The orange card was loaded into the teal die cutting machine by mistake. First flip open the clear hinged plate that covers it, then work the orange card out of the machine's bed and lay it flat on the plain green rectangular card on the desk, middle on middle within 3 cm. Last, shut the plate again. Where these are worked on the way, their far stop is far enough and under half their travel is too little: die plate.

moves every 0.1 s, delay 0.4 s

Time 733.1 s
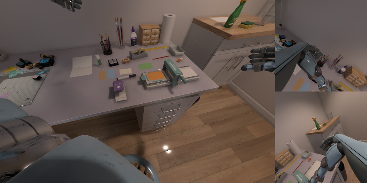C551 R590543315439546564574506566108t516523626i525655627m507655627r489656622l472656603e617556199 L455512366567548557572478434108t516477626i525345627m507345627r489344622l472344603e391519292

hold
R499496499 L499496499e501502504
R499487499e499485496 L499488498e502501509
R499480499e498475495 L499480498e503495510
R500479498e498474495 L500478499e503489509
R501483500500500500500e497478496 L501483500500500500500e504490508
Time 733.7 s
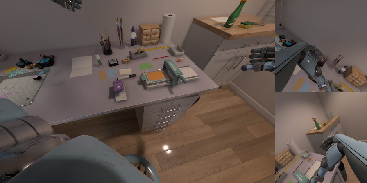C551 R590543315439546564574506566108t516523626i525655627m507655627r489656622l472656603e617556199 L455512366567548557572478434108t516477626i525345627m507345627r489344622l472344603e391519292

R501490501e498485498 L501490502e503496509
R500498501e499494499 Le505505510
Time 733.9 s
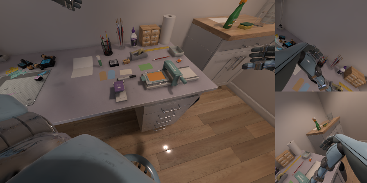C551 R590542316439546564574506567108t516523626i525655627m507655627r489656622l472656603e618556200 L455512367567547557572478434108t516477626i525345627m507345627r489344622l472344603e393523295

L501501501
hold
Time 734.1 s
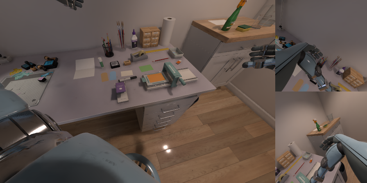C551 R591543317439546564574506567108t516523626i525655627m507655627r489656622l472656603e619555200 L456512369567547557572478434108t516477626i525345627m507345627r489344622l472344603e395525299

hold
hold
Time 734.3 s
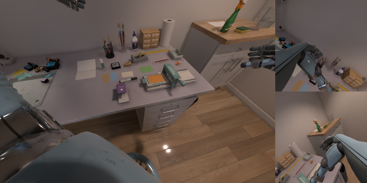C551 R592543318439546564574505567108t516523626i525655627m507655627r489656622l472656603e619554201 L457513370567547557572478434108t516477626i525345627m507345627r489344622l472344603e396526301

hold
Le497496495
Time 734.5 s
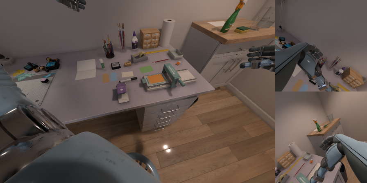C551 R592544319439546564574506567108t516523626i525655627m507655627r489656622l472656603e618554200 L457513370567547557572478434108t516477626i525345627m507345627r489344622l472344603e397528303

Le496489490
hold
Le498491493
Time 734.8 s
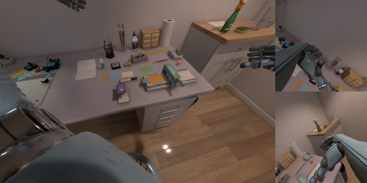C551 R592544319439546564574506567108t516523626i525655627m507655627r489656622l472656603e619554201 L457513370567547557572478434108t516477626i525345627m507345627r489344622l472344603e397528303

Le496491491
Le497491492
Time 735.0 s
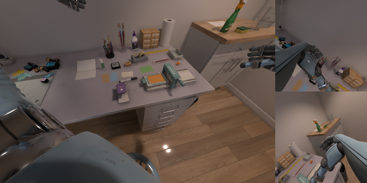C551 R592544319439546564574506567108t516523626i525655627m507655627r489656622l472656603e619553200 L457513370567547557572478434108t516477626i525345627m507345627r489344622l472344603e396527302

Le498492493
Le498492493
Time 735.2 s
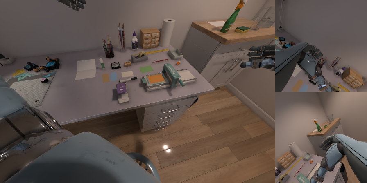C551 R592544319439546564574506567108t516523626i525655627m507655627r489656622l472656603e619553201 L457513370567547557572478434108t516477626i525345627m507345627r489344622l472344603e396525300

hold
Le498492493
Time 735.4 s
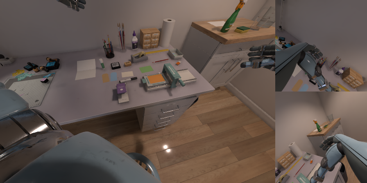C551 R592544319439546564574505567108t516523626i525655627m507655627r489656622l472656603e619553200 L457513370567547557572478434108t516477626i525345627m507345627r489344622l472344603e395523298

hold
Le499493494
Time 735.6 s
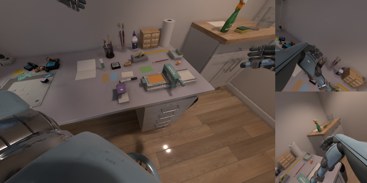C551 R592544319439546564574506567108t516523626i525655627m507655627r489656622l472656603e619553201 L457513370567547557572478434108t516477626i525345627m507345627r489344622l472344603e394521297

R499501501500500503500t500507501i500489500m500489500r500489500l500494503 L501501500499501501500t500493501i500511500m500511500r500511500l500506503
R497502503500500508500t500509502i500488500m500488500r500488500l500491503 L503504500498504503500t500491502i500512500m500512500r500512500l500509503
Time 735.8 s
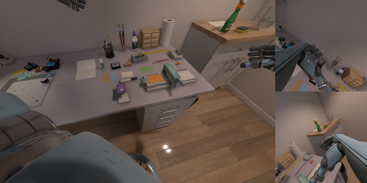C551 R592544319439546564574505567108t516523626i525655627m507655627r489656622l472656603e619553201 L457513370567547557572478434108t516477626i525345627m507345627r489344622l472344603e394520296

R495504506499500515500t500511500i500488500m500488500r500488500l500488502 L506507500497509505500t500489500i500512500m500512500r500512500l500512502
R492506509498500522500t500511500i500488500m500488500r500488500l500488500 L508512500495514508500t500490500i500512500m500512500r500512500l500511500
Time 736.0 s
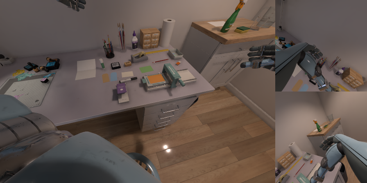C551 R592544319439546564574505567108t516523626i525655627m507655627r489656622l472656603e619553201 L457513370567547557572478434108t516477626i525345627m507345627r489344622l472344603e393518294

R488508511498500528500t500511500i500488500m500488500r500488500l500489499 L511515500494517509500t500489500i500512500m500512500r500512500l500511499
R487510512497501532500i500488500m500488500r500488500l500489499 L514518499494520510500i500512500m500512500r500512500l500511499
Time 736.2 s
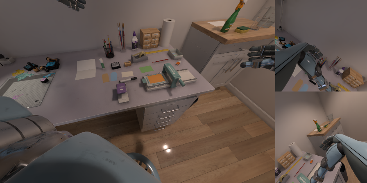C551 R592544319438545564574507567108t516524627i525652628m507652627r489653623l472654605e619554201 L457513370567548556572478434108t516476627i525348628m506348627r489347623l472346605e393517293

R486511513496502534500i500489500m500489500r500489500l500490500 L515519498495522510500i500512500m500512500r500512500l500511499
R485511513495502535500t500505499i500495500m500495500r500495500l500495500 L515520497495522509500t500495499i500512500m500512500r500512500l500512500
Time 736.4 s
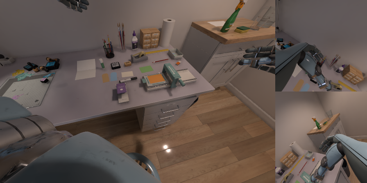C551 R591544320433538564573515567095t516532628i525643627m506643627r489644622l472645607e618556202 L459515370569552551568479429095t516468628i525357627m506357627r489356622l472355607e393517292

R485511513493502534500t500507500i500496500m500496500r500496500l500497500 L515520496496523508500t500493500i500512500m500512500r500512500l500512500
R485510512492502534500t500511500 L516520495498524507500t500489500i500512500m500512500r500512500l500512500
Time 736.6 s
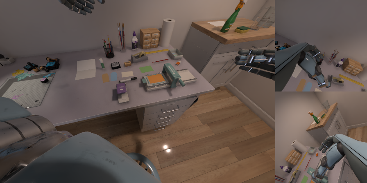C551 R588545322427524564568532566080t516538629i525634627m506635627r489635622l472637607e618559206 L461518370571559539560480422081t516463629i525366627m506365627r489365622l472363607e392518292

R484510512492503534500t500507500i500499500m500499500 L517520494499524506500t500489500i500512500m500512500r500512500l500511500
R484511512491504533500t500501500i500497500m500498500 L517520493500524505500t500489499i500505500m500505500r500505500l500505500
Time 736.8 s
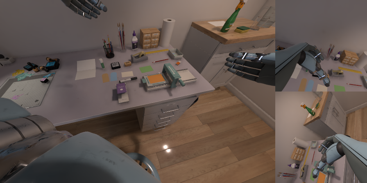C551 R584547325423506564558551564069t516541628i525627627m506627627r489628622l472630606e616564210 L465523369571566524547481414069t516459628i525373627m506373627r489372622l472370606e391519291

R484511512489504532500t500502500i500499500m500499500 L517520492501525503500t500489499i500504500m500505500r500504500l500504500
R484511511488504532500t500503500i500498500m500499500 L518520490502525501500t500489499
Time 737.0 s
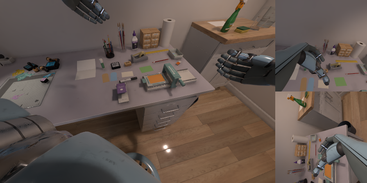C551 R581549329425489565542568560064t516545628i525625627m506625627r489626622l472628606e614569214 L468528367570571509532481407058t516455628i525381627m506381627r489380622l472379606e390520290

R484510511487504532500t500509500i500495500m500498500 L518520489504524500500t500489501m500502500
R484510511486505532500t500500499i500501500m500499500 L518521488505524499500t500492501
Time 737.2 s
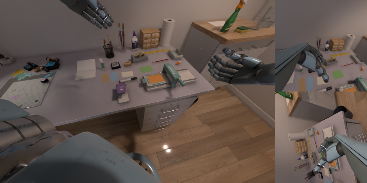C551 R578550331432473568523580555056t516551628i525624627m506624627r489624622l472627606e612573218 L472533365566575496515481403043t516448628i525389627m506389627r489388622l472386606e390521289

R484510511486505531500t500500499m500501500 L519520487506524497500e498503498
R484511511485505530500 L519519486508523495500t500498499
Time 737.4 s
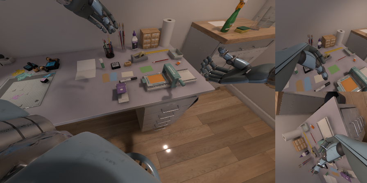C551 R576552334439465571509586550055t516551628i525622627m506623627r489624622l472627606e610577222 L475536364563576487502482402036t516443628i525391627m506391627r489390622l472388606e389523289

R483511511484505530500 L518520485510522493500t500498500i500502500m500501500
R484511511483506530500t500499500 L518520485512520491500t500501500i500501500m501500500
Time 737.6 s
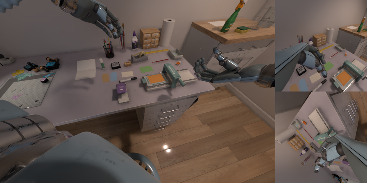C551 R572554337455457578482590539050t516555628i525621627m506623627r489624622l472627606e607580226 L480542360558577475478485404025t516434628i525393627m506393627r489392622l472390606e389524289

R484510511482506530500 L518519486514517489500t500500499m501500500
R484510511481506529500e484509516 L518518485515515487500t499503499m500499500
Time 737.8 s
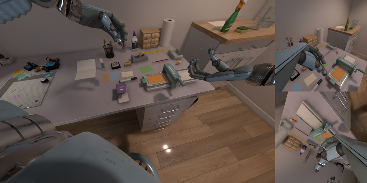C551 R570556339465457583466589532050t516555628i525621627m506622627r489624622l472627606e604583229 L483546358555578469465488407021t516430628i525393627m506393627r489392622l472390606e388525288

R484511511481506528500 L518519484516512486500t500500499m499500500
R485511512481507528500 L517519485518509485500
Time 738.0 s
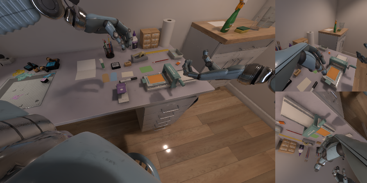C551 R566560343482462591442579521050t516556628i525623627m506623627r489624622l472627606e601585233 L488551354552578464445499417019t516428628i525393627m506393627r489392622l472390606e388527288

R485511512480507528500 L518519484519505485500
R485511512479507527500 L519520484519501485500
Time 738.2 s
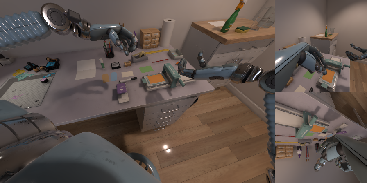C551 R563563346494472596426566514051t516556628i525623627m506623627r489624622l472627606e598587236 L492555351554577466435512425018t516428628i525394627m507393627r489392622l472390606e387532289

R486512511479508526500 L518521485519496486500
R487513512479509526500 L516522487518491487500
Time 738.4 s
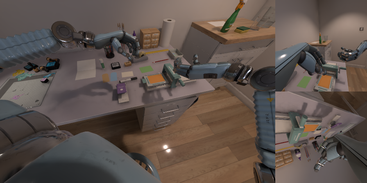C551 R560566349503487599414550509051t516556628i525623627m506623627r489624622l472627606e594589239 L496560348559575470430528434020t516429627i525394627m507393627r489392622l472390606e387542289

R487513512479509527500 L515523488517487489500e529562461
R487513513478509526500 L514524489515483492500e532552457
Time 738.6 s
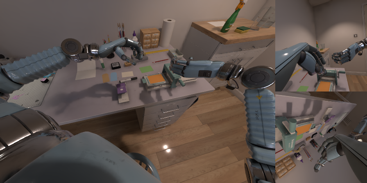C551 R556569352510504599405531508051t516556628i525623627m506623627r489624622l472627606e591591242 L500564345566572478432546443019t516429627i525394627m506393627r489392622l472390606e388558287

R487513513478510525500 L513526490513480497500e532542456
R488514513479511525500e480506510 L513528491510478501500e525527462
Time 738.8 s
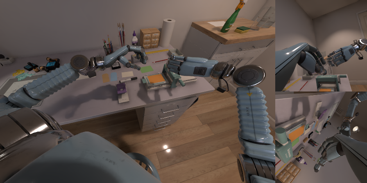C551 R553573354513523597401513511051t516556628i525623627m506623627r489624622l472627606e589591245 L505568342574566491439561449019t516429627i525394627m506393627r489392622l472390606e393575281

R489515514479512525500 L513529491507478504500e510509481
R489516515478513525500 L512529491505478507500e498498502
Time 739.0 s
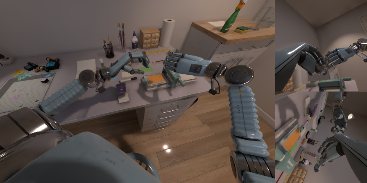C551 R550577357513541590402494517051t516556628i525623627m506623627r489624622l472627606e585593248 L509573341580559507450573453019t516429627i525394627m506393627r489392622l472390606e399590273

R491516515479513524500e492500506 L510533492501479511500e500499508
R492516514481513522500e500497503 L509530492499482513500e508506504
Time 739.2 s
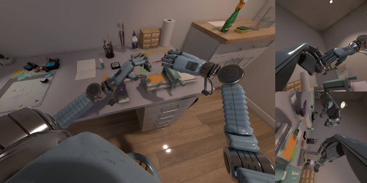C551 R547580360510558581406479527051t516556628i525623627m506623627r489624622l472627606e582593250 L511578339579555526460579453019t516429627i525394627m506393627r489392622l472390606e407600262

R494515512483513519500e501497503 L508527492498486514500e513509501
R495512510487511516500e498500503 L506522493497490512500e512509500
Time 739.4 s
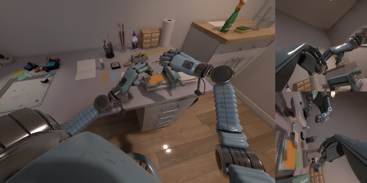C551 R544585363504572569414467540051t516556628i525623627m506623627r489624622l472627606e577595253 L514584338573554542467581452019t516429627i525394627m506393627r489392622l472390606e410603257

R496509508490509513500e499500502 L505516494497493510500e511507499
R498507506493506509500e501498501 L504511495498496508500
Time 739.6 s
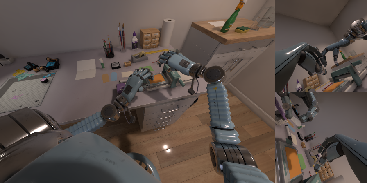C551 R542589365495583556426459554051t516556628i525623627m506623627r489624622l472627606e575595254 L516592337560559554470580448019t516429627i525394627m506393627r489392622l472390606e411603258

R499504503496504505500e501499500 L503507497498498505500
R500502501
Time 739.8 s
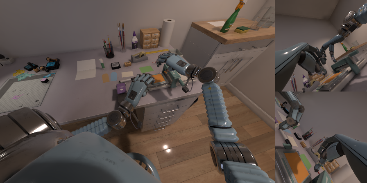C551 R540593368487589545439458567051t516556628i525623627m506623627r489624622l472627606e575594255 L517598336547565560468576443019t516429627i525394627m506393627r489392622l472390606e414605258

R500500500
hold
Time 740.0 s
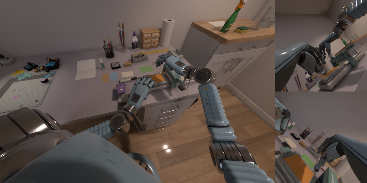C551 R539595370481590538448457574051t516556628i525623627m506623627r489624622l472627606e574594256 L518602334538570561466572439019t516429627i525394627m506393627r489392622l472390606e417607257

hold
hold
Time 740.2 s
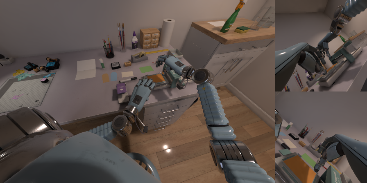C551 R538596370478591536453458577051t516556628i525623627m506623627r489624622l472627606e575593256 L519604334534572560464569437019t516429627i525394627m506393627r489392622l472390606e418608257

R497505508499499500500 L503505503504497498500
R493512516498498499500 L507511506507494496500
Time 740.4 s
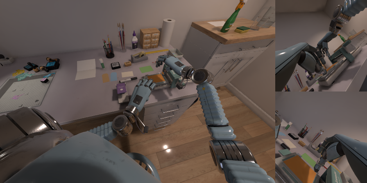C551 R538596371478591536453458578051t516556628i525623627m506623627r489624622l472627606e575593256 L519604333534572560464569437019t516429627i525394627m506393627r489392622l472390606e418608258

R491516521498498498500e497484519 L510513508508494496500
R491516522498498498500e497481520 L510512508508495497500
R494513517 L509511508507495497500
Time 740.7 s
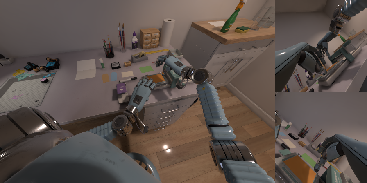C551 R538597371478591536453458577051t516556628i525623627m506623627r489624622l472627606e575593256 L519604334534572561465570438019t516429627i525394627m506393627r489392622l472390606e418608258

R496510509499500499500 L508509508506495497500
R499508503 L507506507504497498500
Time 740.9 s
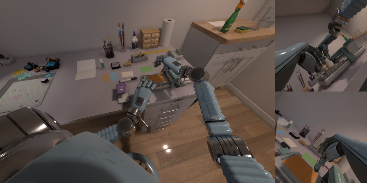C551 R536600375478592533451460577051t516556628i525623627m506623627r489624622l472627606e573591260 L521607336533567567470575440019t516429627i525394627m506393627r489392622l472390606e423610254

R500508501 L505504507502499499500
R500505500 L504502507502499499500
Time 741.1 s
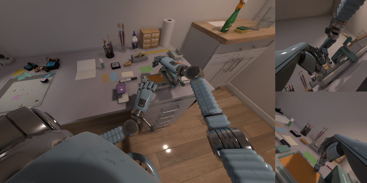C551 R535603379479592532449462577051t516556628i525623627m506623627r489624622l472627606e572587264 L522609337532563571473578443019t516429627i525394627m506393627r489392622l472390606e427613253

R500504498t500499500 L503502507
R501504491e500509492 L503502508
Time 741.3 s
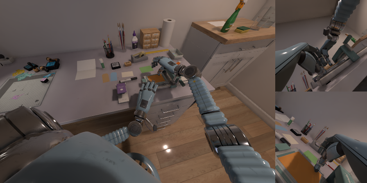C551 R534606381479593531449463577051t516556628i525623627m506623627r489624622l472627606e571586266 L524611340530558576478582447019t516429627i525394627m506393627r489392622l472390606e431614255

R501504484t500498500e502515485 L503501508500500500500
R501504480t500497500 L503500508
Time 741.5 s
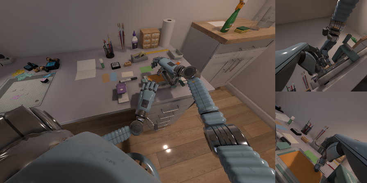C551 R534607382479593531449462577051t516556628i525623627m506623627r489624622l472627606e570586267 L525612341530556577479583448019t516429627i525394627m506393627r489392622l472390606e433615257

R501504479 L503500507501500500500
R500504479t500496500 L502500504
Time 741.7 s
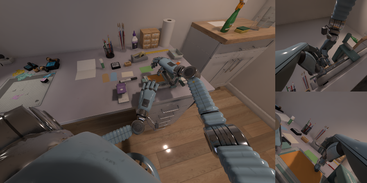C551 R534607382479593531449463577050t516556628i525623627m506623627r489624622l472627606e570586266 L526612343530555578480583449019t516429627i525394627m506393627r489392622l472390606e435615258

R500504479
R500504481
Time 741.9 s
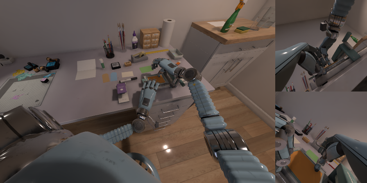C551 R534607377480593531449463578050t516557628i525623627m506623627r489624622l472627606e571589264 L527613345530555578480583449019t516429627i525394627m506393627r489392622l472390606e436615260

R501504483t501496500
R500504489
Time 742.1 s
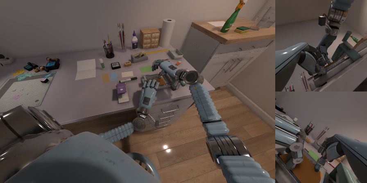C551 R534607373480593531449463578050t516557628i525623627m506623627r489624622l472627606e572592260 L527613347530554578480584449019t516429627i525394627m506393627r489392622l472390606e436616261

hold
hold
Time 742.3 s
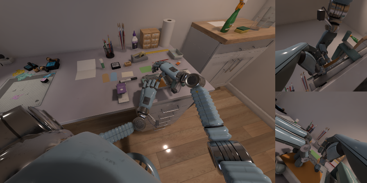C551 R534607369480593532449463578051t516556628i525623627m506623627r489624622l472627606e574594256 L528613347530554578480584449019t516429627i525394627m506393627r489392622l472390606e437616262

R501499499
R502494499t501496500 L500499500
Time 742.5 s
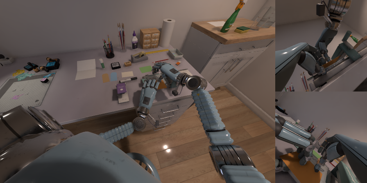C551 R534607366480593531449463577051t516556628i525623627m506623627r489624622l472627606e575596253 L528613347530554578480584449019t516429627i525394627m506393627r489392622l472390606e436616262

R503490499501500501500 L500497499500500499500
R503488497t500505500i500494500m500494500r500494500l500494500 L499494499502499497500
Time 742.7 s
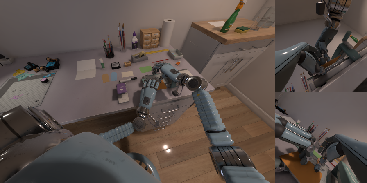C551 R534607365480593531449463577051t516555628i525623627m506623627r489624622l472627606e575596252 L528613347530554578480584449019t516429627i525394627m506393627r489392622l472390606e436616261

R504488496502500501500t499512499i500488500m500488500r500488500l500488500 L498493499505498494500
R505488495503501501500t499512499i500488500m500488500r500488500l500488500 L498493498508496491500t500495500i500505500m500505500r500505500l500505500
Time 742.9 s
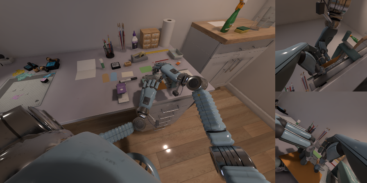C551 R534606365480593531449463578053t517553628i525623627m506623627r489624622l472627606e575596252 L527613347530555578480584449019t516429627i525394627m506393627r489392622l472390606e436616261

R507488492503502502500t500511499i500490500m500490500r500490500l500490500 L498493498509496490500t500493500
R509487490504502503500t500508501i500495500m500495500r500495500l500495500 L499493499508496491500t500493499i500505500m500505500r500505500l500505500
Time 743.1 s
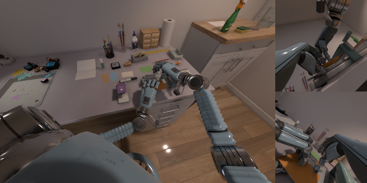C551 R535604365479593531449462577054t517552628i525623627m506623627r489624622l472627606e575596252 L527612346531554579481584450019t516429627i525394627m506393627r489392622l472390606e436616261

R510488490504502503500t500504499i500497500m500497500r500497500l500497500 L499494500506497493500t500500499i500505500m500505500r500505500l500505500
R510488490504502503500t500503501 L499497499504498496500t500499500i500505500m500505500r500505500l500505500
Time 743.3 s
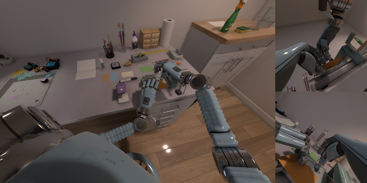C551 R536601364479592533450461577038t516560627i525614627m506615627r489615622l472618606e576596252 L527610346532548582487588453018t516428627i525394627m506393627r489392622l472390606e437616262

R509489490504502503500 L500498500502499498500t500502500i500505500m500505500r500505500l500505500
R509489490504501502500t500503500i500498499 L500499500t500502500i500505500m500505500r500505500l500505500
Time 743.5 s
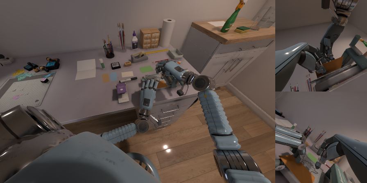C551 R537598362478591536452458577026t516566627i525608627m506609627r489610622l472612606e577597250 L527608346533540586495591459010t516424627i525398627m506398627r489396623l472395606e439616263

R508490491504501502500t500500499i500499500 Lr500504500
R507491492503502502500t501505497i500501500 Lt500499500
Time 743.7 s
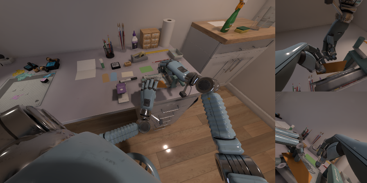C551 R540595360476589539454454576022t516569627i525607627m506608627r489608622l472611606e578598247 L526607346532535588500593463005t516423626i525401627m506401627r489399623l472398606e442617265

R504495495t500498499 Lt500495500
Ri500501500 Lt500499500
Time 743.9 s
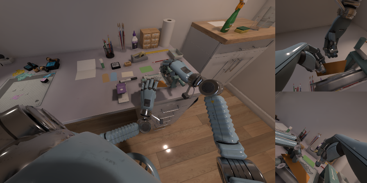C551 R541593358475587542456452575019t516571628i525607627m506607627r489608622l472610606e579599244 L526606346532533589502593464003t516423627i525404627m506403627r489402622l472400606e442617265

Lt500502500
Rt500499500 Lt500506501i500502499r500504500l501504500
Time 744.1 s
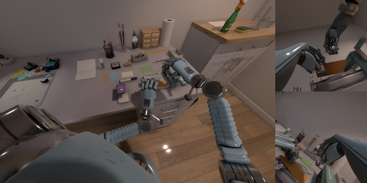C551 R543591356474585545458448574017t516573627i525606627m506607627r489608622l472610606e579600242 L526606346532533589502593464002t516425626i525407627m506406627r489405622l472403606e442617265

L500498500t500498499i499502499m500502499r499500500l501500500
L499488502t500494498i499503499r500499500l500499500
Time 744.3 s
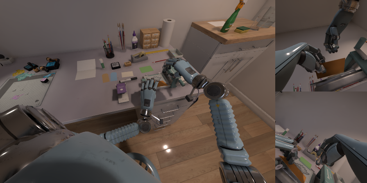C551 R544590355474585546458447574017t517573626i525607627m506607627r489608622l472610606e580601241 L526606346532533589502593464000t516422627i525407627m506406627r489406622l472403606e442617265

L498477506t500500499i500498500m501500500
L497473512497502502500t500506501i500499500r500503500l500503500e492498504
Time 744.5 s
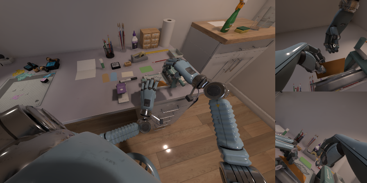C551 R544590355474585546458447574020t516571626i525607627m506607627r489608622l472610606e580601241 L526606346532534589502593464001t516424627i525407627m506406627r489406622l472404606e442617265

L495474518494504505500t500504501i500501500r500504500e489497506
L493480524492506507500t500499499m499501500r500499500l500499500e487496506
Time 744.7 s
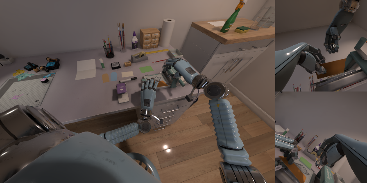C551 R544590355474585546458447574019t516571626i525607627m506607627r489608622l472610606e580601241 L526605346532534588502593464000t516424626i524409627m506408627r488407622l473405606e442617265

R498500500 L492486527490507509500i500502500e487495509
R491503499502501501500 L492489529489508510500t501497498e484492517
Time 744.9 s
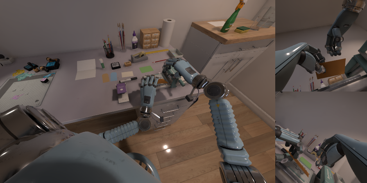C551 R544590355474585546458447574019t516571626i525607627m506607627r489608622l472610606e580601241 L526600348532535588501593463000t516424626i524408627m507407627r489406622l472404606e442617265

R482507498503503501500 L492490531489509509500i500502500r500503500l500503500e478485532
R473510497503506501500 L491490533489509509500
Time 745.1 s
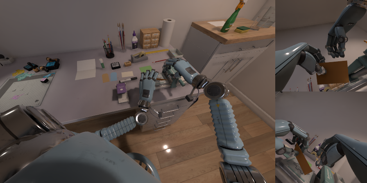C551 R544590355474585546458447574019t516571626i525607627m506607627r489608622l472610606e580601241 L525595353534541585495591458003t516427627i524408627m507407627r489409622l472406606e439616266

R466512497504507502500 L490491536489510510500m500501500
R463512497505507502500 L488493540490511509500t500499500
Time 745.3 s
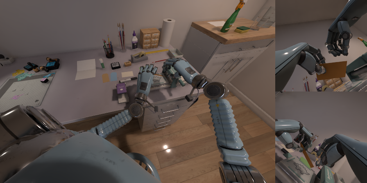C551 R543590356474585546459447574019t516571626i525607627m506607627r489608622l472610606e579601241 L523593359535551579486586451000t516424625i524409627m506408627r489406623l472404606e436615268

R463513496505508502500 L487494544491512508500
R463512496506508502500e450515484 L485495548492512507500e470430550
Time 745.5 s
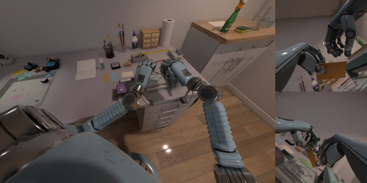C551 R539592355475583549461445574019t516571626i525607627m506607627r489608622l472610606e576604239 L522591366537560571477580445000t517424625i525410627m506408627r489408623l472406606e432612275

R464513497505507502500e457510485 L482497551494513506500i499502499e479430543
R470515498504506502500e468506487 L480498553495513505500e492443532
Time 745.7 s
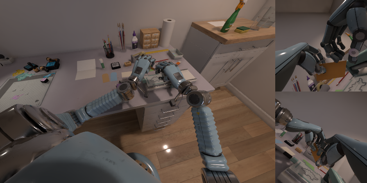C551 R531595355476581553467442574019t516571626i525607627m506607627r489608622l472610606e568608237 L520590374538568563466573441000t517424625i525410627m506409627r489409623l472407606e424603288

R477516499504505502500e479504489 L480498552495512504500e505461526
R488518500504504501500e493502492 L482498549495511504500
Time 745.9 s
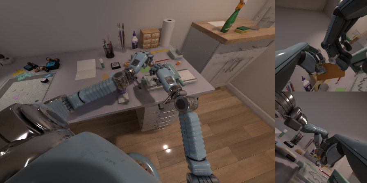C551 R525597354478579557471439574019t516571626i525607627m506607627r489608622l472610606e556613234 L518590381539573557458569440000t517424625i525410627m506409627r489409623l472407606e416591299

R497520501503502501500e500501494 L483499544496510504500
R501521502503501501500e503501496 L487499533497508503500e522501515
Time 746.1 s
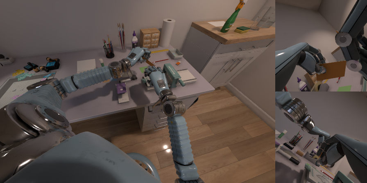C551 R517599354480577561476436573019t516571626i525607627m506607627r489608622l472610606e546615230 L515589391541577549449564442000t517424625i525410627m506409627r489409623l472407606e412576309

R502518502502502500500e505501498 L492500521498505502500e519505510
R501510501501501500500e504500499 L496501510e510503505
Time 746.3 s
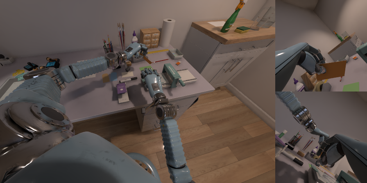C551 R511604354482574565481432571019t516571626i525607627m506607627r489608622l472610606e540616228 L510589405543581540440559446000t517424625i524410627m506409627r489409623l472407606e413567315

R500503500 Le502500501
L499499500500499501500t499498499i500501500
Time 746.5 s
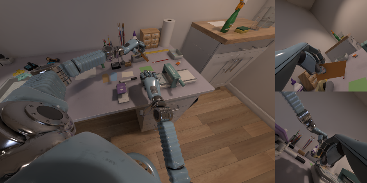C551 R510608354483572567483431570019t516571626i525607627m506607627r489608622l472610606e540616226 L506589414544583535434556450000t517424625i524411627m506409627r489409623l472407606e418565319

L500500500
L500499500500500500500
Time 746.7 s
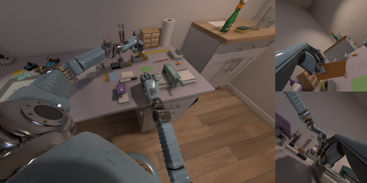C551 R511612355484571569483430569019t516571626i525607627m506607627r489608622l472610606e541617226 L505589417545584532432555451000t517424625i524411627m506409627r489409623l472407606e422566321

hold
hold
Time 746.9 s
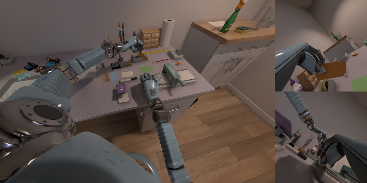C551 R511612355483571569483429569019t516571626i525607627m506607627r489608622l472610606e541617226 L505589417544584532432555451000t517424625i524410627m506409627r489409623l472407606e423566322

R498499506500496500500
R497499513500493500500
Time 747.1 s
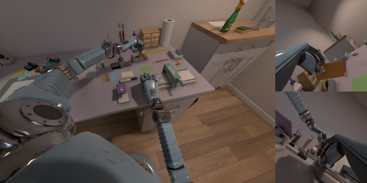C551 R511612355483571569483429569019t516571626i525607627m506607627r489608622l472610606e541617226 L505589418544584532432554451000t516424625i524410627m506409627r489409623l472407606e423566322

R498500516500495500500e516493521
R497500514e501496515
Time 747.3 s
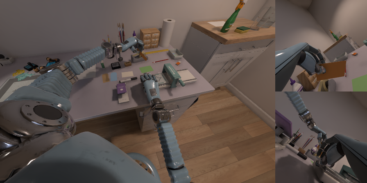C551 R511612355483571569483429569019t516571626i525607627m506607627r489608622l472610606e541617226 L505589418544584532432554451000t516424625i524410627m506409627r489409623l472407606e423566322

R498497508e496498508
R500495503e496499504
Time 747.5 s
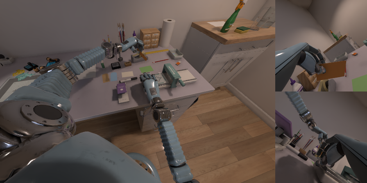C551 R510612357481571568481429568019t516571626i525607627m506607627r489608622l472610606e544616228 L505589418544584532432554451000t516424625i524410627m506409627r489409623l472407606e423566322

R502492501499499500500e498499503 Lt501499500
R503489502497498499500
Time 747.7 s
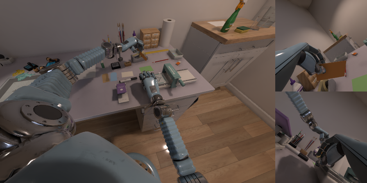C551 R509613360479571567479430568020t516571626i525607627m506607627r489608622l472610606e548614233 L505589417544584532432554451000t516424625i524410627m506409627r489409623l472407606e423566322

R503485503497497499500t499500500
R502482504497497499500e504496510 Lt500499499
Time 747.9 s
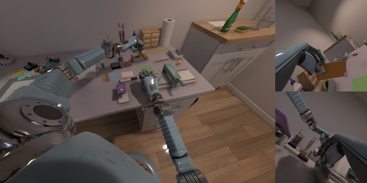C551 R509612362479571567479430568020t516571626i525607627m506607627r489608622l472610606e548614235 L505589417544584532432554451000t516424625i524410627m506409627r489409623l472407606e423566322

R500481507494498498500e501493515
R498480510492499497500e498490520
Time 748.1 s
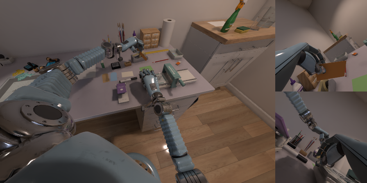C551 R510610362478572566478431568020t517571626i525607627m506607627r489608622l472610606e547614235 L505589417544584532432554451000t516424625i524410627m506409627r489409623l472407606e423566322

R496482514490499496500e498487526
R495484517488500495500e500483532
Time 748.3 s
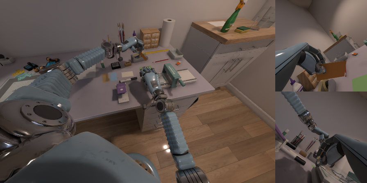C551 R510607363477574564475432570020t516571626i525607627m506607627r489608622l472610606e547613237 L505589417544584532432554451000t517424625i524410627m506409627r489409623l472407606e423566322

R495486520488501495500t500499500e499479534
R495489522488500495500e493477534
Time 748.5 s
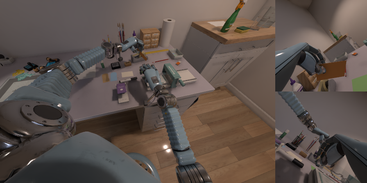C551 R510604364477576560474435572020t516571626i525607627m506607627r489608622l472610606e548611240 L505589417544584532432554451000t516424625i524410627m506409627r489409623l472407606e423566322

R495493521489500496500t500499501e489477531
R495496520490500496500e489477527
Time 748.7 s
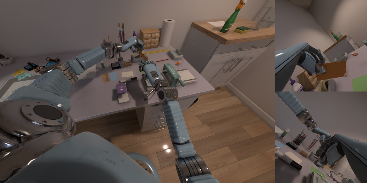C551 R509599368480583552470444578020t516571626i525607627m506607627r489608622l472610606e548609246 L505589418544584532432554451000t516425625i524410627m506409627r489409623l472407606e423566322

R495498517492500496500t501501500
R496500513494501497500 Li500502499
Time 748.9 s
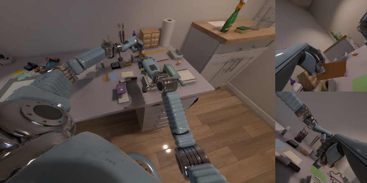C551 R508597372483588544469453583021t516570626i525607627m506607627r489608622l472610606e548604254 L505589418544584532432554451000t516425625i524410627m506409627r489409623l472407606e423566322

R498501508496501499500
R499499505
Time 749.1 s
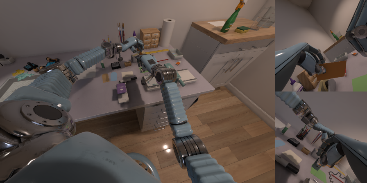C551 R507596377486592536467462586021t515569627i525607627m506607627r489608622l472610606e545598261 L505589417544584532432554451000t516425625i524410627m506409627r489409623l472407606e423566322

R498489505
R497480506e494488510
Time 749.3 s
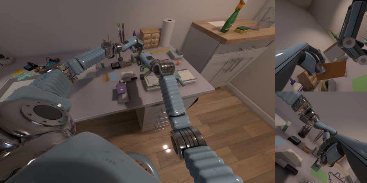C551 R506596380489595530466468589021t516570627i525607627m506607627r489608622l472610606e544593266 L505589417544584532432554451000t516425625i524410627m506409627r489409623l472407606e423566322

R497474507t499499500e493485511
R500474505t500501500e496488510
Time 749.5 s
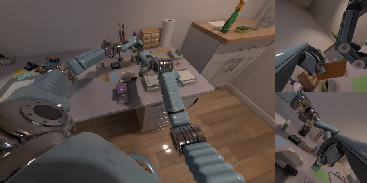C551 R506596382489596527467471590020t516570627i525607627m506607627r489608622l472610606e543591269 L505589417544584532432554451000t516425625i525411626m506409627r489409623l472407606e423566322

R512480492503500500500e507504498
R526488477505500501500e520520484
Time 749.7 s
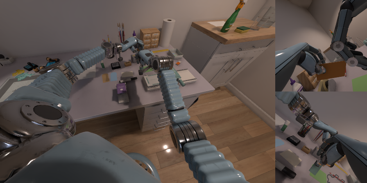C551 R505593383489596527467471590020t516570627i525607627m506607627r489608622l472610606e542589270 L505589417544584532432554451000t516425625i525411626m506409627r489409623l472407606e423566322

R533493468506500502500e526527476
R534495466506500503500e528526473 L503500499
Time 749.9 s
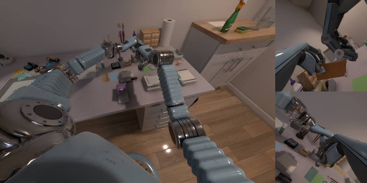C551 R505587385489596527467471590021t516570627i525607627m506607627r489608622l472610606e541586273 L505589418544584532432554451000t516425625i525411626m506409627r489409623l472407606e423566322

R531496468505499503500e528521474 L510504497499498501500e502502500
R527496472504499502500e523516476 L519506495499496502500t500499500e503500501
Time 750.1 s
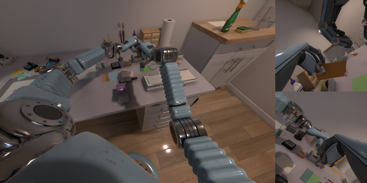C551 R508583382489595530467468589020t516571627i525607627m506607627r489608622l472610606e542586273 L505589417544584532432554451000t516425625i525411626m506409627r489409623l472407606e423566322

R521497478503500501500e514512482 L525507494499495502500
R514499485502500501500e504509488 L527508494499495502500
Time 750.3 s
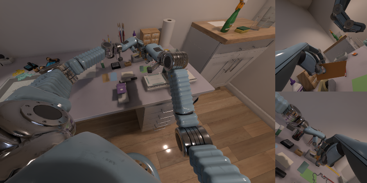C551 R516582375488593535468463587019t516571627i525607627m506607627r489608622l472610606e547592268 L505589417544584532432554451000t516425625i525411626m506409627r489409623l472407606e423566322

R507500493e499505494 L524508494499495502500
L519505495499496501500
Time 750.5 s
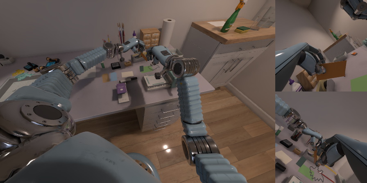C551 R522581369486591539468459585019t516571627i525607627m506607627r489608622l472610606e554597262 L508590417543585532432553449000t516425625i525411626m506409627r489409623l472407606e423566322

L510502497
R500500499
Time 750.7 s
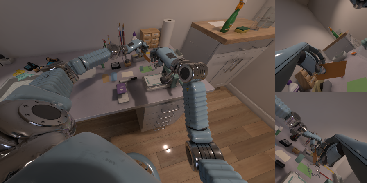C551 R526580365485590541469457584019t516571627i525607627m506607627r489608622l472610606e557600257 L514592416540586532433552446000t516425625i525411626m506409627r489409623l472407606e424565323

hold
hold
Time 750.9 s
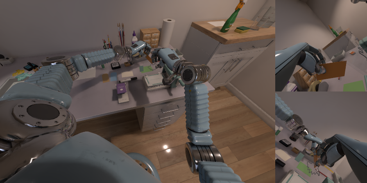C551 R527580364485590541469456584019t516571627i525607627m506607627r489608622l472610606e556601256 L519594415538586533435550443000t516425625i525411626m506409627r489409623l472407606e426561326

L500510499
L500520498
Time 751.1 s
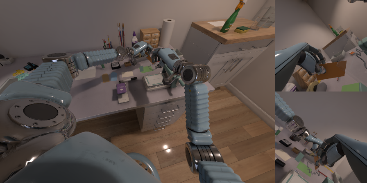C551 R527580364485590541468456584019t516571627i525607627m506607627r489608622l472610606e556601256 L520595414537587533435550442000t516425625i525411626m506409627r489409623l472407606e427558327

R500500500 L498520497r500501499
L496515496
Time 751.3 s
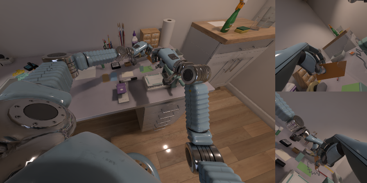C551 R527580364485590541468456584019t516571627i525607627m506607627r489608622l472610606e556601256 L520595414537587533435550442000t516425625i525411626m506409627r489409623l472407606e427558327

L494511494
L492509493i499501500
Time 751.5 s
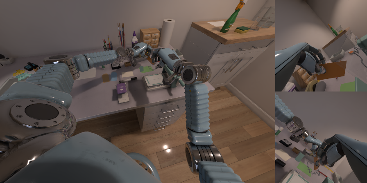C551 R527580364485590541468456584019t516571627i525607627m506607627r489608622l472610606e556601256 L520598414537587533435550443000t516425625i525411626m506409627r489409623l472407606e427560327

L491510491t500499500i500501500
L490513490t500500502i500499500m500499500r500499500l500499500
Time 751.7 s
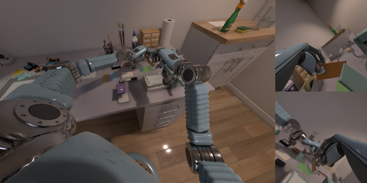C551 R527580364485590541469457584019t516571627i525607627m506607627r489608622l472610606e556601256 L520601413537587533435550443000t516425625i525411626m506409627r489409622l472407606e428565325

L489516490t499505502i500497500m500496500r500496500l500496500
L490518490t500508501i500495500m500494500r500494500l500494500
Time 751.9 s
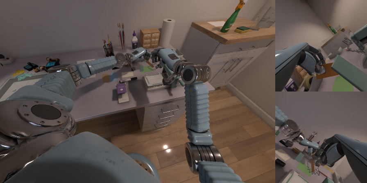C551 R527580364485590541469456584019t516571627i525607627m506607627r489608622l472610606e556601256 L518604412537587533435550442000t516425625i525411626m506409627r489410622l472407606e427568323

L491521491t500514500i501483500m500486500r500486501l500484501
L493520493t500513499i500479500m500486500l500485500
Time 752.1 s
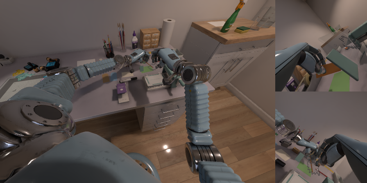C551 R527580364485590541468456584019t516571627i525607627m506607627r489608622l472610606e556601256 L516607410537587533435550443000t516425626i525411627m506409627r489410622l472407606e425570321

L496512496t500502499i500487500r500488500l501489499
Lt500495500i499497500l500495499
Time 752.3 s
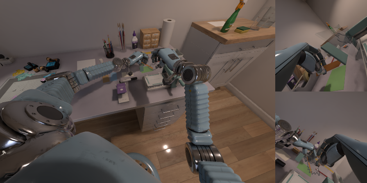C551 R527580364485590541468456584019t516571627i525607627m506607627r489608622l472610606e556601256 L513610408537587533435550443005t516428627i525408627m506406627r489407622l472405606e423574318

Lt500492500l500498500
Lt500494500
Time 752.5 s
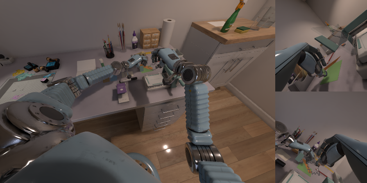C551 R527580364485590541468456584019t516571627i525607627m506607627r489608622l472610606e556601256 L512615406537587533435550443022t516436627i526398627m506398627r489399623l472395607e423579315

hold
hold
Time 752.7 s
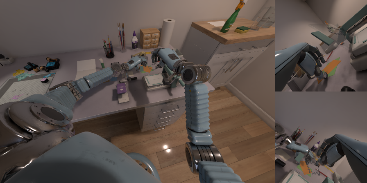C551 R527580364485590541468457584019t516571627i525607627m506607627r489608622l472610606e556601256 L511617405537587533435550443032t516438626i525389627m506392627r489392623l473389606e423583313

L495498496
R499500501 L491497491
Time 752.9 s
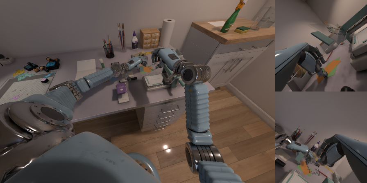C551 R527580364485590541468456584019t516571627i525607627m506607627r489608622l472610606e556601256 L511617405537587533435550443028t515435629i525390627m506391627r489390622l472387606e424583313

R493500506499500500500e502495506 L489494491
R486501513498500499500e499491512 L489490494t500506500i500494500m501494500r500494500l500494500
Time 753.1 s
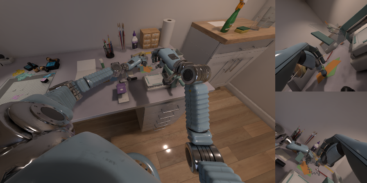C551 R527580364485590541469456584019t516571627i525607627m506607627r489608622l472610606e556601256 L511617405537587533435550443025t516432627i525390627m506391627r489390622l472387606e423583313

R480502520496500498500e489487518 L489479500
R475502525496500498500e480484522 L488469507500501500500m500495500
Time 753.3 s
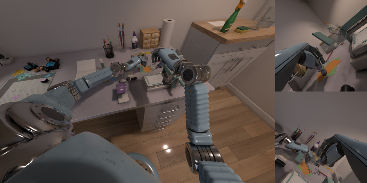C551 R527580364485590541469456584019t516571627i525607627m506607627r489608622l472610606e556601256 L509617404537587533435550443024t516431627i525390627m506391627r489390622l472387606e422582312

R473502527496500499500e477482523 L489465518500503500500
R473502527495500499500e476479523 L491466526500505499500e509489513
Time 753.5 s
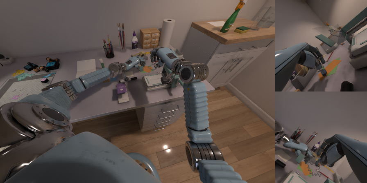C551 R525580366485591540468458585019t516571627i525607627m506607627r489608622l472610606e557600257 L507615403537587534435550443024t516431627i525390627m506391627r489390622l472387606e419581311

R474502527496500498500e476477521 L494473525500504499500
R475502524497500498500e479478519 L496480519501503499500
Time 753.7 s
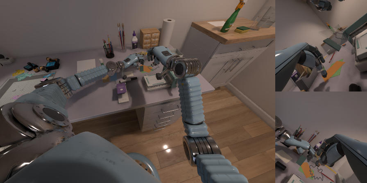C551 R520581371486592537467461586019t516571627i525607627m506607627r489608622l472610606e555597261 L505610403537587533435550443034t516436627i525385627m507386627r489385622l472382606e416577311

R480502517497501499500e484482514 L498489510
R487501512498501499500e489487509
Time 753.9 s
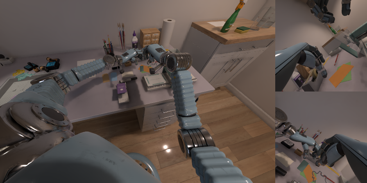C551 R514582377487594533467465588019t516571627i525607627m506607627r489608622l472610606e550593266 L502602408538587532434550445035t516436627i525385627m506385627r489384622l472381606e415572314

R494499505e494494504
R499499501
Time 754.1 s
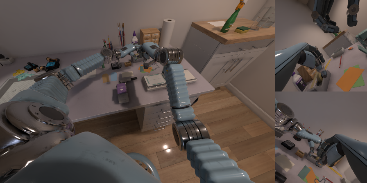C551 R508583382488595530466468589019t516571627i525607627m506607627r489608622l472610606e545588271 L501597413540586531432551447035t516436627i525385627m506385627r489384622l472381606e418570317

hold
hold
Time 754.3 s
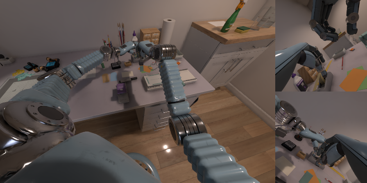C551 R505583386489596527467471590019t516571627i525607627m506607627r489608622l472610606e541583275 L501595415541586531432551448035t516436627i525385627m506385627r489384622l472381606e420570318

hold
hold
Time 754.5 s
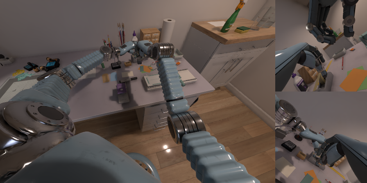C551 R504583387490596527467471590019t516571627i525607627m506607627r489608622l472610606e540581276 L501595415541586531432551448035t516436627i525385627m506385627r489384622l472381606e420570318

hold
R500499499
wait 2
R502509495
R504519491
R505522491e507517488
R504520492e508514489
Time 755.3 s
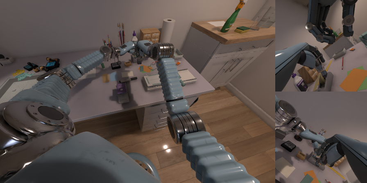C551 R504583387490596527467471590019t516571627i525607627m506607627r489608622l472610606e539581276 L501595415541586531432551447035t516436627i525385627m506385627r489384622l472381606e420570318

R503518492e505512490
R502514493501500501500e504510491
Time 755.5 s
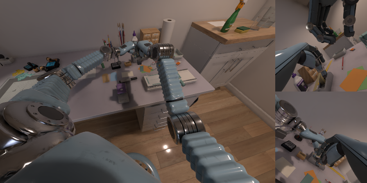C551 R504584386490596527466471590019t516571627i525607627m506607627r489608622l472610606e539583275 L501595415541586531432551447035t516436627i525385627m506385627r489384622l472381606e420570318

R503508492502500501500e505511490
R503502489504500502500e505513487
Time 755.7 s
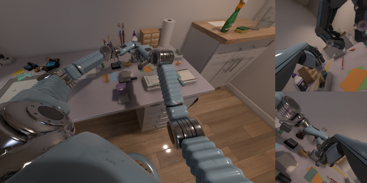C551 R505589384490596528467471590019t516571627i525607627m506607627r489608622l472610606e541586272 L501595415541586531432551447035t516436627i525385627m506385627r489384622l472381606e420570318

R504500485507500503500e506518482
R505500481509500503500e509522476
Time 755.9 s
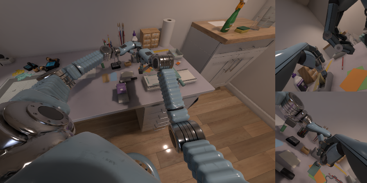C551 R505593382490596528467471590019t516571627i525607627m506607627r489608622l472610606e542589270 L501595415541586531432551447035t516436627i525385627m506385627r489384622l472381606e420570318

R506503479511499504500e511524472
R506506478511499504500e512523470
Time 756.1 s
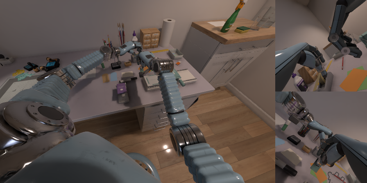C551 R506596381489595529467469589019t516571627i525607627m506607627r489608622l472610606e543592268 L501595415541586531432551447035t516436627i525385627m506385627r489384622l472381606e420570318

R506510479511500505500e513520469
R505513481512500505500
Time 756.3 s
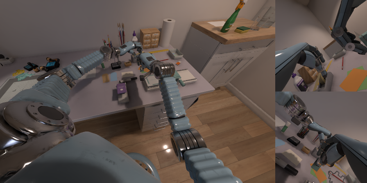C551 R507595378487593534468463587019t516571627i525607627m506607627r489608622l472610606e544596264 L501595415541586531432551447035t516436627i525385627m506385627r489384622l472381606e420570318

R504515483511499504500
R503517485510500504500e504512475
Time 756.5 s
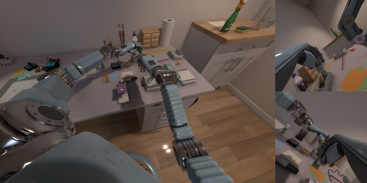C551 R508596374484589542469455584019t516571627i525607627m506607627r489608622l472610606e546601257 L501595415541586531432551447035t516436627i525385627m506385627r489384622l472381606e420570318

R503518489508501503500e495510479
R501517493505502502500e492508485
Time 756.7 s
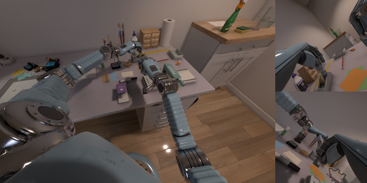C551 R509598369482585550470447579019t516571627i525607627m506607627r489608622l472610606e549606250 L501595415541586531432551447035t516436627i525385627m506385627r489384622l472381606e420570318

R499514496503502502500e493505491
R498514497502502501500e494503493
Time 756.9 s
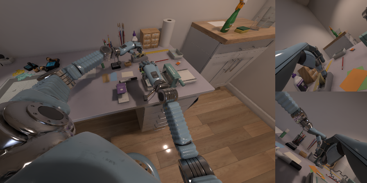C551 R510601366479579557472439574019t516571627i525607627m506607627r489608622l472610606e551609244 L501595415541586531432551448035t516436627i525385627m506385627r489384622l472381606e420570318

R497511498502502501500t500500499
R497509499
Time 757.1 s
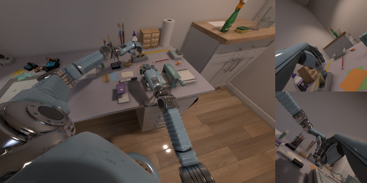C551 R510605363477575563474433570019t516571627i525607627m506607627r489608622l472610606e550612239 L501595415541586531432551447035t516436627i525385627m506385627r489384622l472381606e420570318

R498505500501501500500t500499499
R499503500
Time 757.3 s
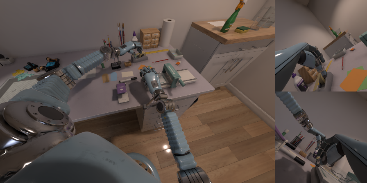C551 R510608362477573565476431569019t516571627i525607627m506607627r489608622l472610606e548613236 L501595415541586531432551447035t516436627i525385627m506385627r489384622l472381606e420570318

R499502500t500501500
Rt500502500
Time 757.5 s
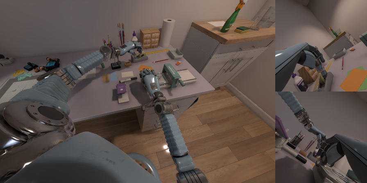C551 R509610362478571567478430568019t516571626i525607627m506607627r489608622l472610606e547614235 L501595415541586531432551447035t516436627i525385627m506385627r489384622l472381606e420570318

hold
Rt499500500
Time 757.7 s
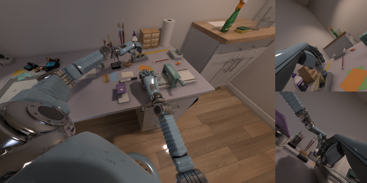C551 R509612362478571567479429567020t516571626i525607627m506607627r489608622l472610606e547614235 L501595415541586531432551447035t516436627i525385627m506385627r489384622l472381606e420570318

hold
R501499494t500499501
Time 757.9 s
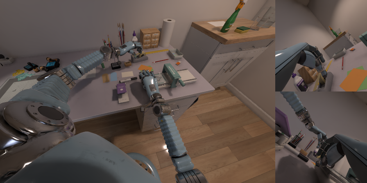C551 R509612362479571567479429567020t516570626i525607627m506607627r489608622l472610606e547614235 L501595415541586531432551447035t516436627i525385627m506385627r489384622l472381606e420570318

R503499485t500499501e493506484
R504498481t500499501
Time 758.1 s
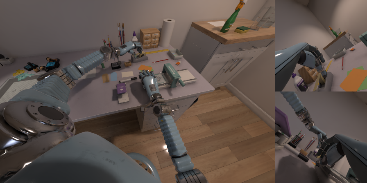C551 R509612362479571567479429567019t516571626i525607627m506607627r489608622l472610606e547614235 L501595415541586531432551447035t516436627i525385627m506385627r489384622l472381606e420570318

R503494481
R501485487498498499500t500501500e493503490
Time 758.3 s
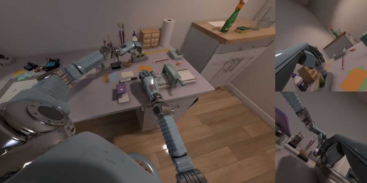C551 R509612362479571567479429567020t516571626i525607627m506607627r489608622l472610606e547614235 L501595415541586531432551447035t516436627i525385627m506385627r489384622l472381606e420570318

R500474494496497499500i500501500m500501500r500501500l500501500e496500502
R509469496495497499500t500495501i500510500m500510500r500510500l500510500e505498508
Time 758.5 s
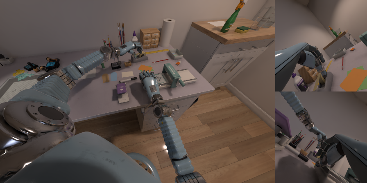C551 R509612359479571567479429568021t516570627i525607627m506607627r489608622l472610606e546615232 L501595415541586531432551447035t516436627i525385627m506385627r489384622l472381606e420570318

R521470493494497498500t501491501e515497508
R530472489494496497500t500490501
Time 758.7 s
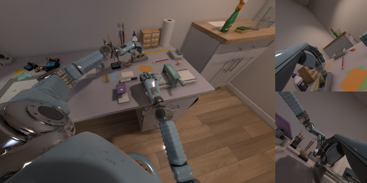C551 R510611355479571567479429567021t516569627i525607627m506607627r489608622l472610606e544616227 L501595415541586531432551447035t516436627i525385627m506385627r489384622l472381606e420570318

R535474488494496498500t500495500
R531479490495496498500l500501500
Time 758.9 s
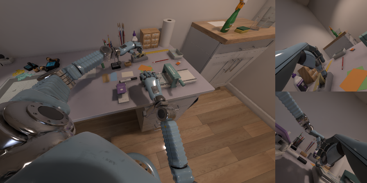C551 R510606353478573565476432569020t516570627i525607627m506607627r489608622l472610606e543616228 L501595415541586531432551447035t516436627i525385627m506385627r489384622l472381606e420570318

R522485492496497498500t501502498e526493506
R513491496e516495503
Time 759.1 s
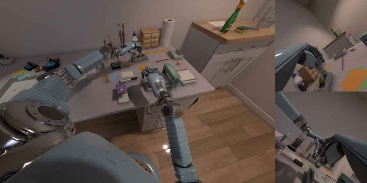C551 R513601352478575562474434571029t516568628i525613627m506613627r489614623l472616606e546616229 L501595415541586531432551447035t516436627i525385627m506385627r489384622l472381606e420570318

hold
hold
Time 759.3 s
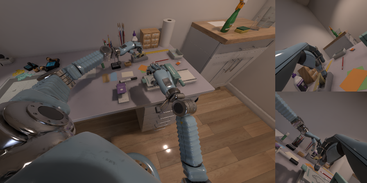C551 R522593349477580556470439574041t516559629i525617627m506617627r489618622l472620606e553614231 L501595415541586531432551448035t516436627i525385627m506385627r489384622l472381606e420570318

hold
R500500499
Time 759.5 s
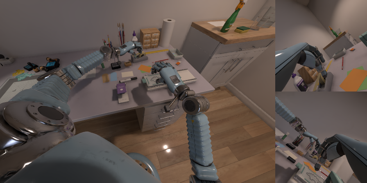C551 R527590347477582553467442575040t516560628i525617627m506617627r489618622l472621606e559613232 L501595415541586531432551447035t516436627i525385627m506385627r489384622l472381606e420570318

hold
hold
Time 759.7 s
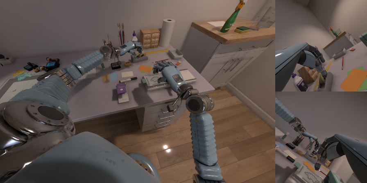C551 R529589347477582553467443575040t516561627i525617627m506617627r489618622l472621606e560612232 L501595415541586531432551447035t516436627i525385627m506385627r489384622l472381606e420570318

hold
hold
hold
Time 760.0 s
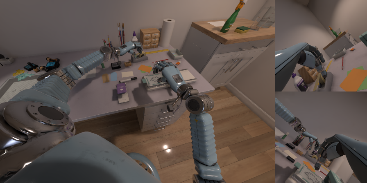C551 R529589347477582553467443575040t516561627i525617627m506617627r489618622l472621606e560612232 L501595415541586531432551447035t516436627i525385627m506385627r489384622l472381606e420570318

hold
hold
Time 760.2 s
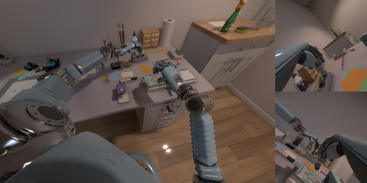C551 R529589346477582553467443575040t516561627i525617627m506617627r489618622l472621606e560612232 L501595415541586531432551447035t516436627i525385627m506385627r489384622l472381606e420570318

hold
hold
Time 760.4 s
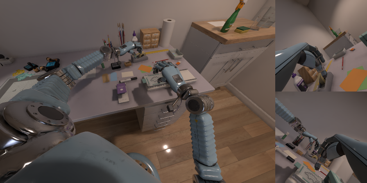C551 R529589346477582553467443575040t516561627i525617627m506617627r489618622l472621606e560612232 L501595415541586531432551447035t516436627i525385627m506385627r489384622l472381606e420570318

hold
hold
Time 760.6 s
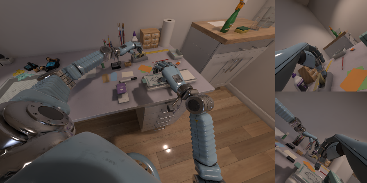C551 R529589346477582553467443575040t516561627i525617627m506617627r489618622l472621606e560612232 L501595415541586531432551447035t516436627i525385627m506385627r489384622l472381606e420570318

hold
hold
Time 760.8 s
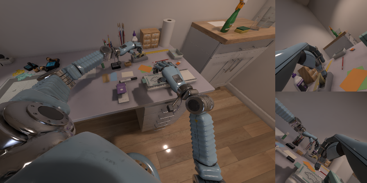C551 R529589346477582553467443575040t516561627i525617627m506617627r489618622l472621606e560612232 L501595415541586531432551447035t516436627i525385627m506385627r489384622l472381606e420570318

done
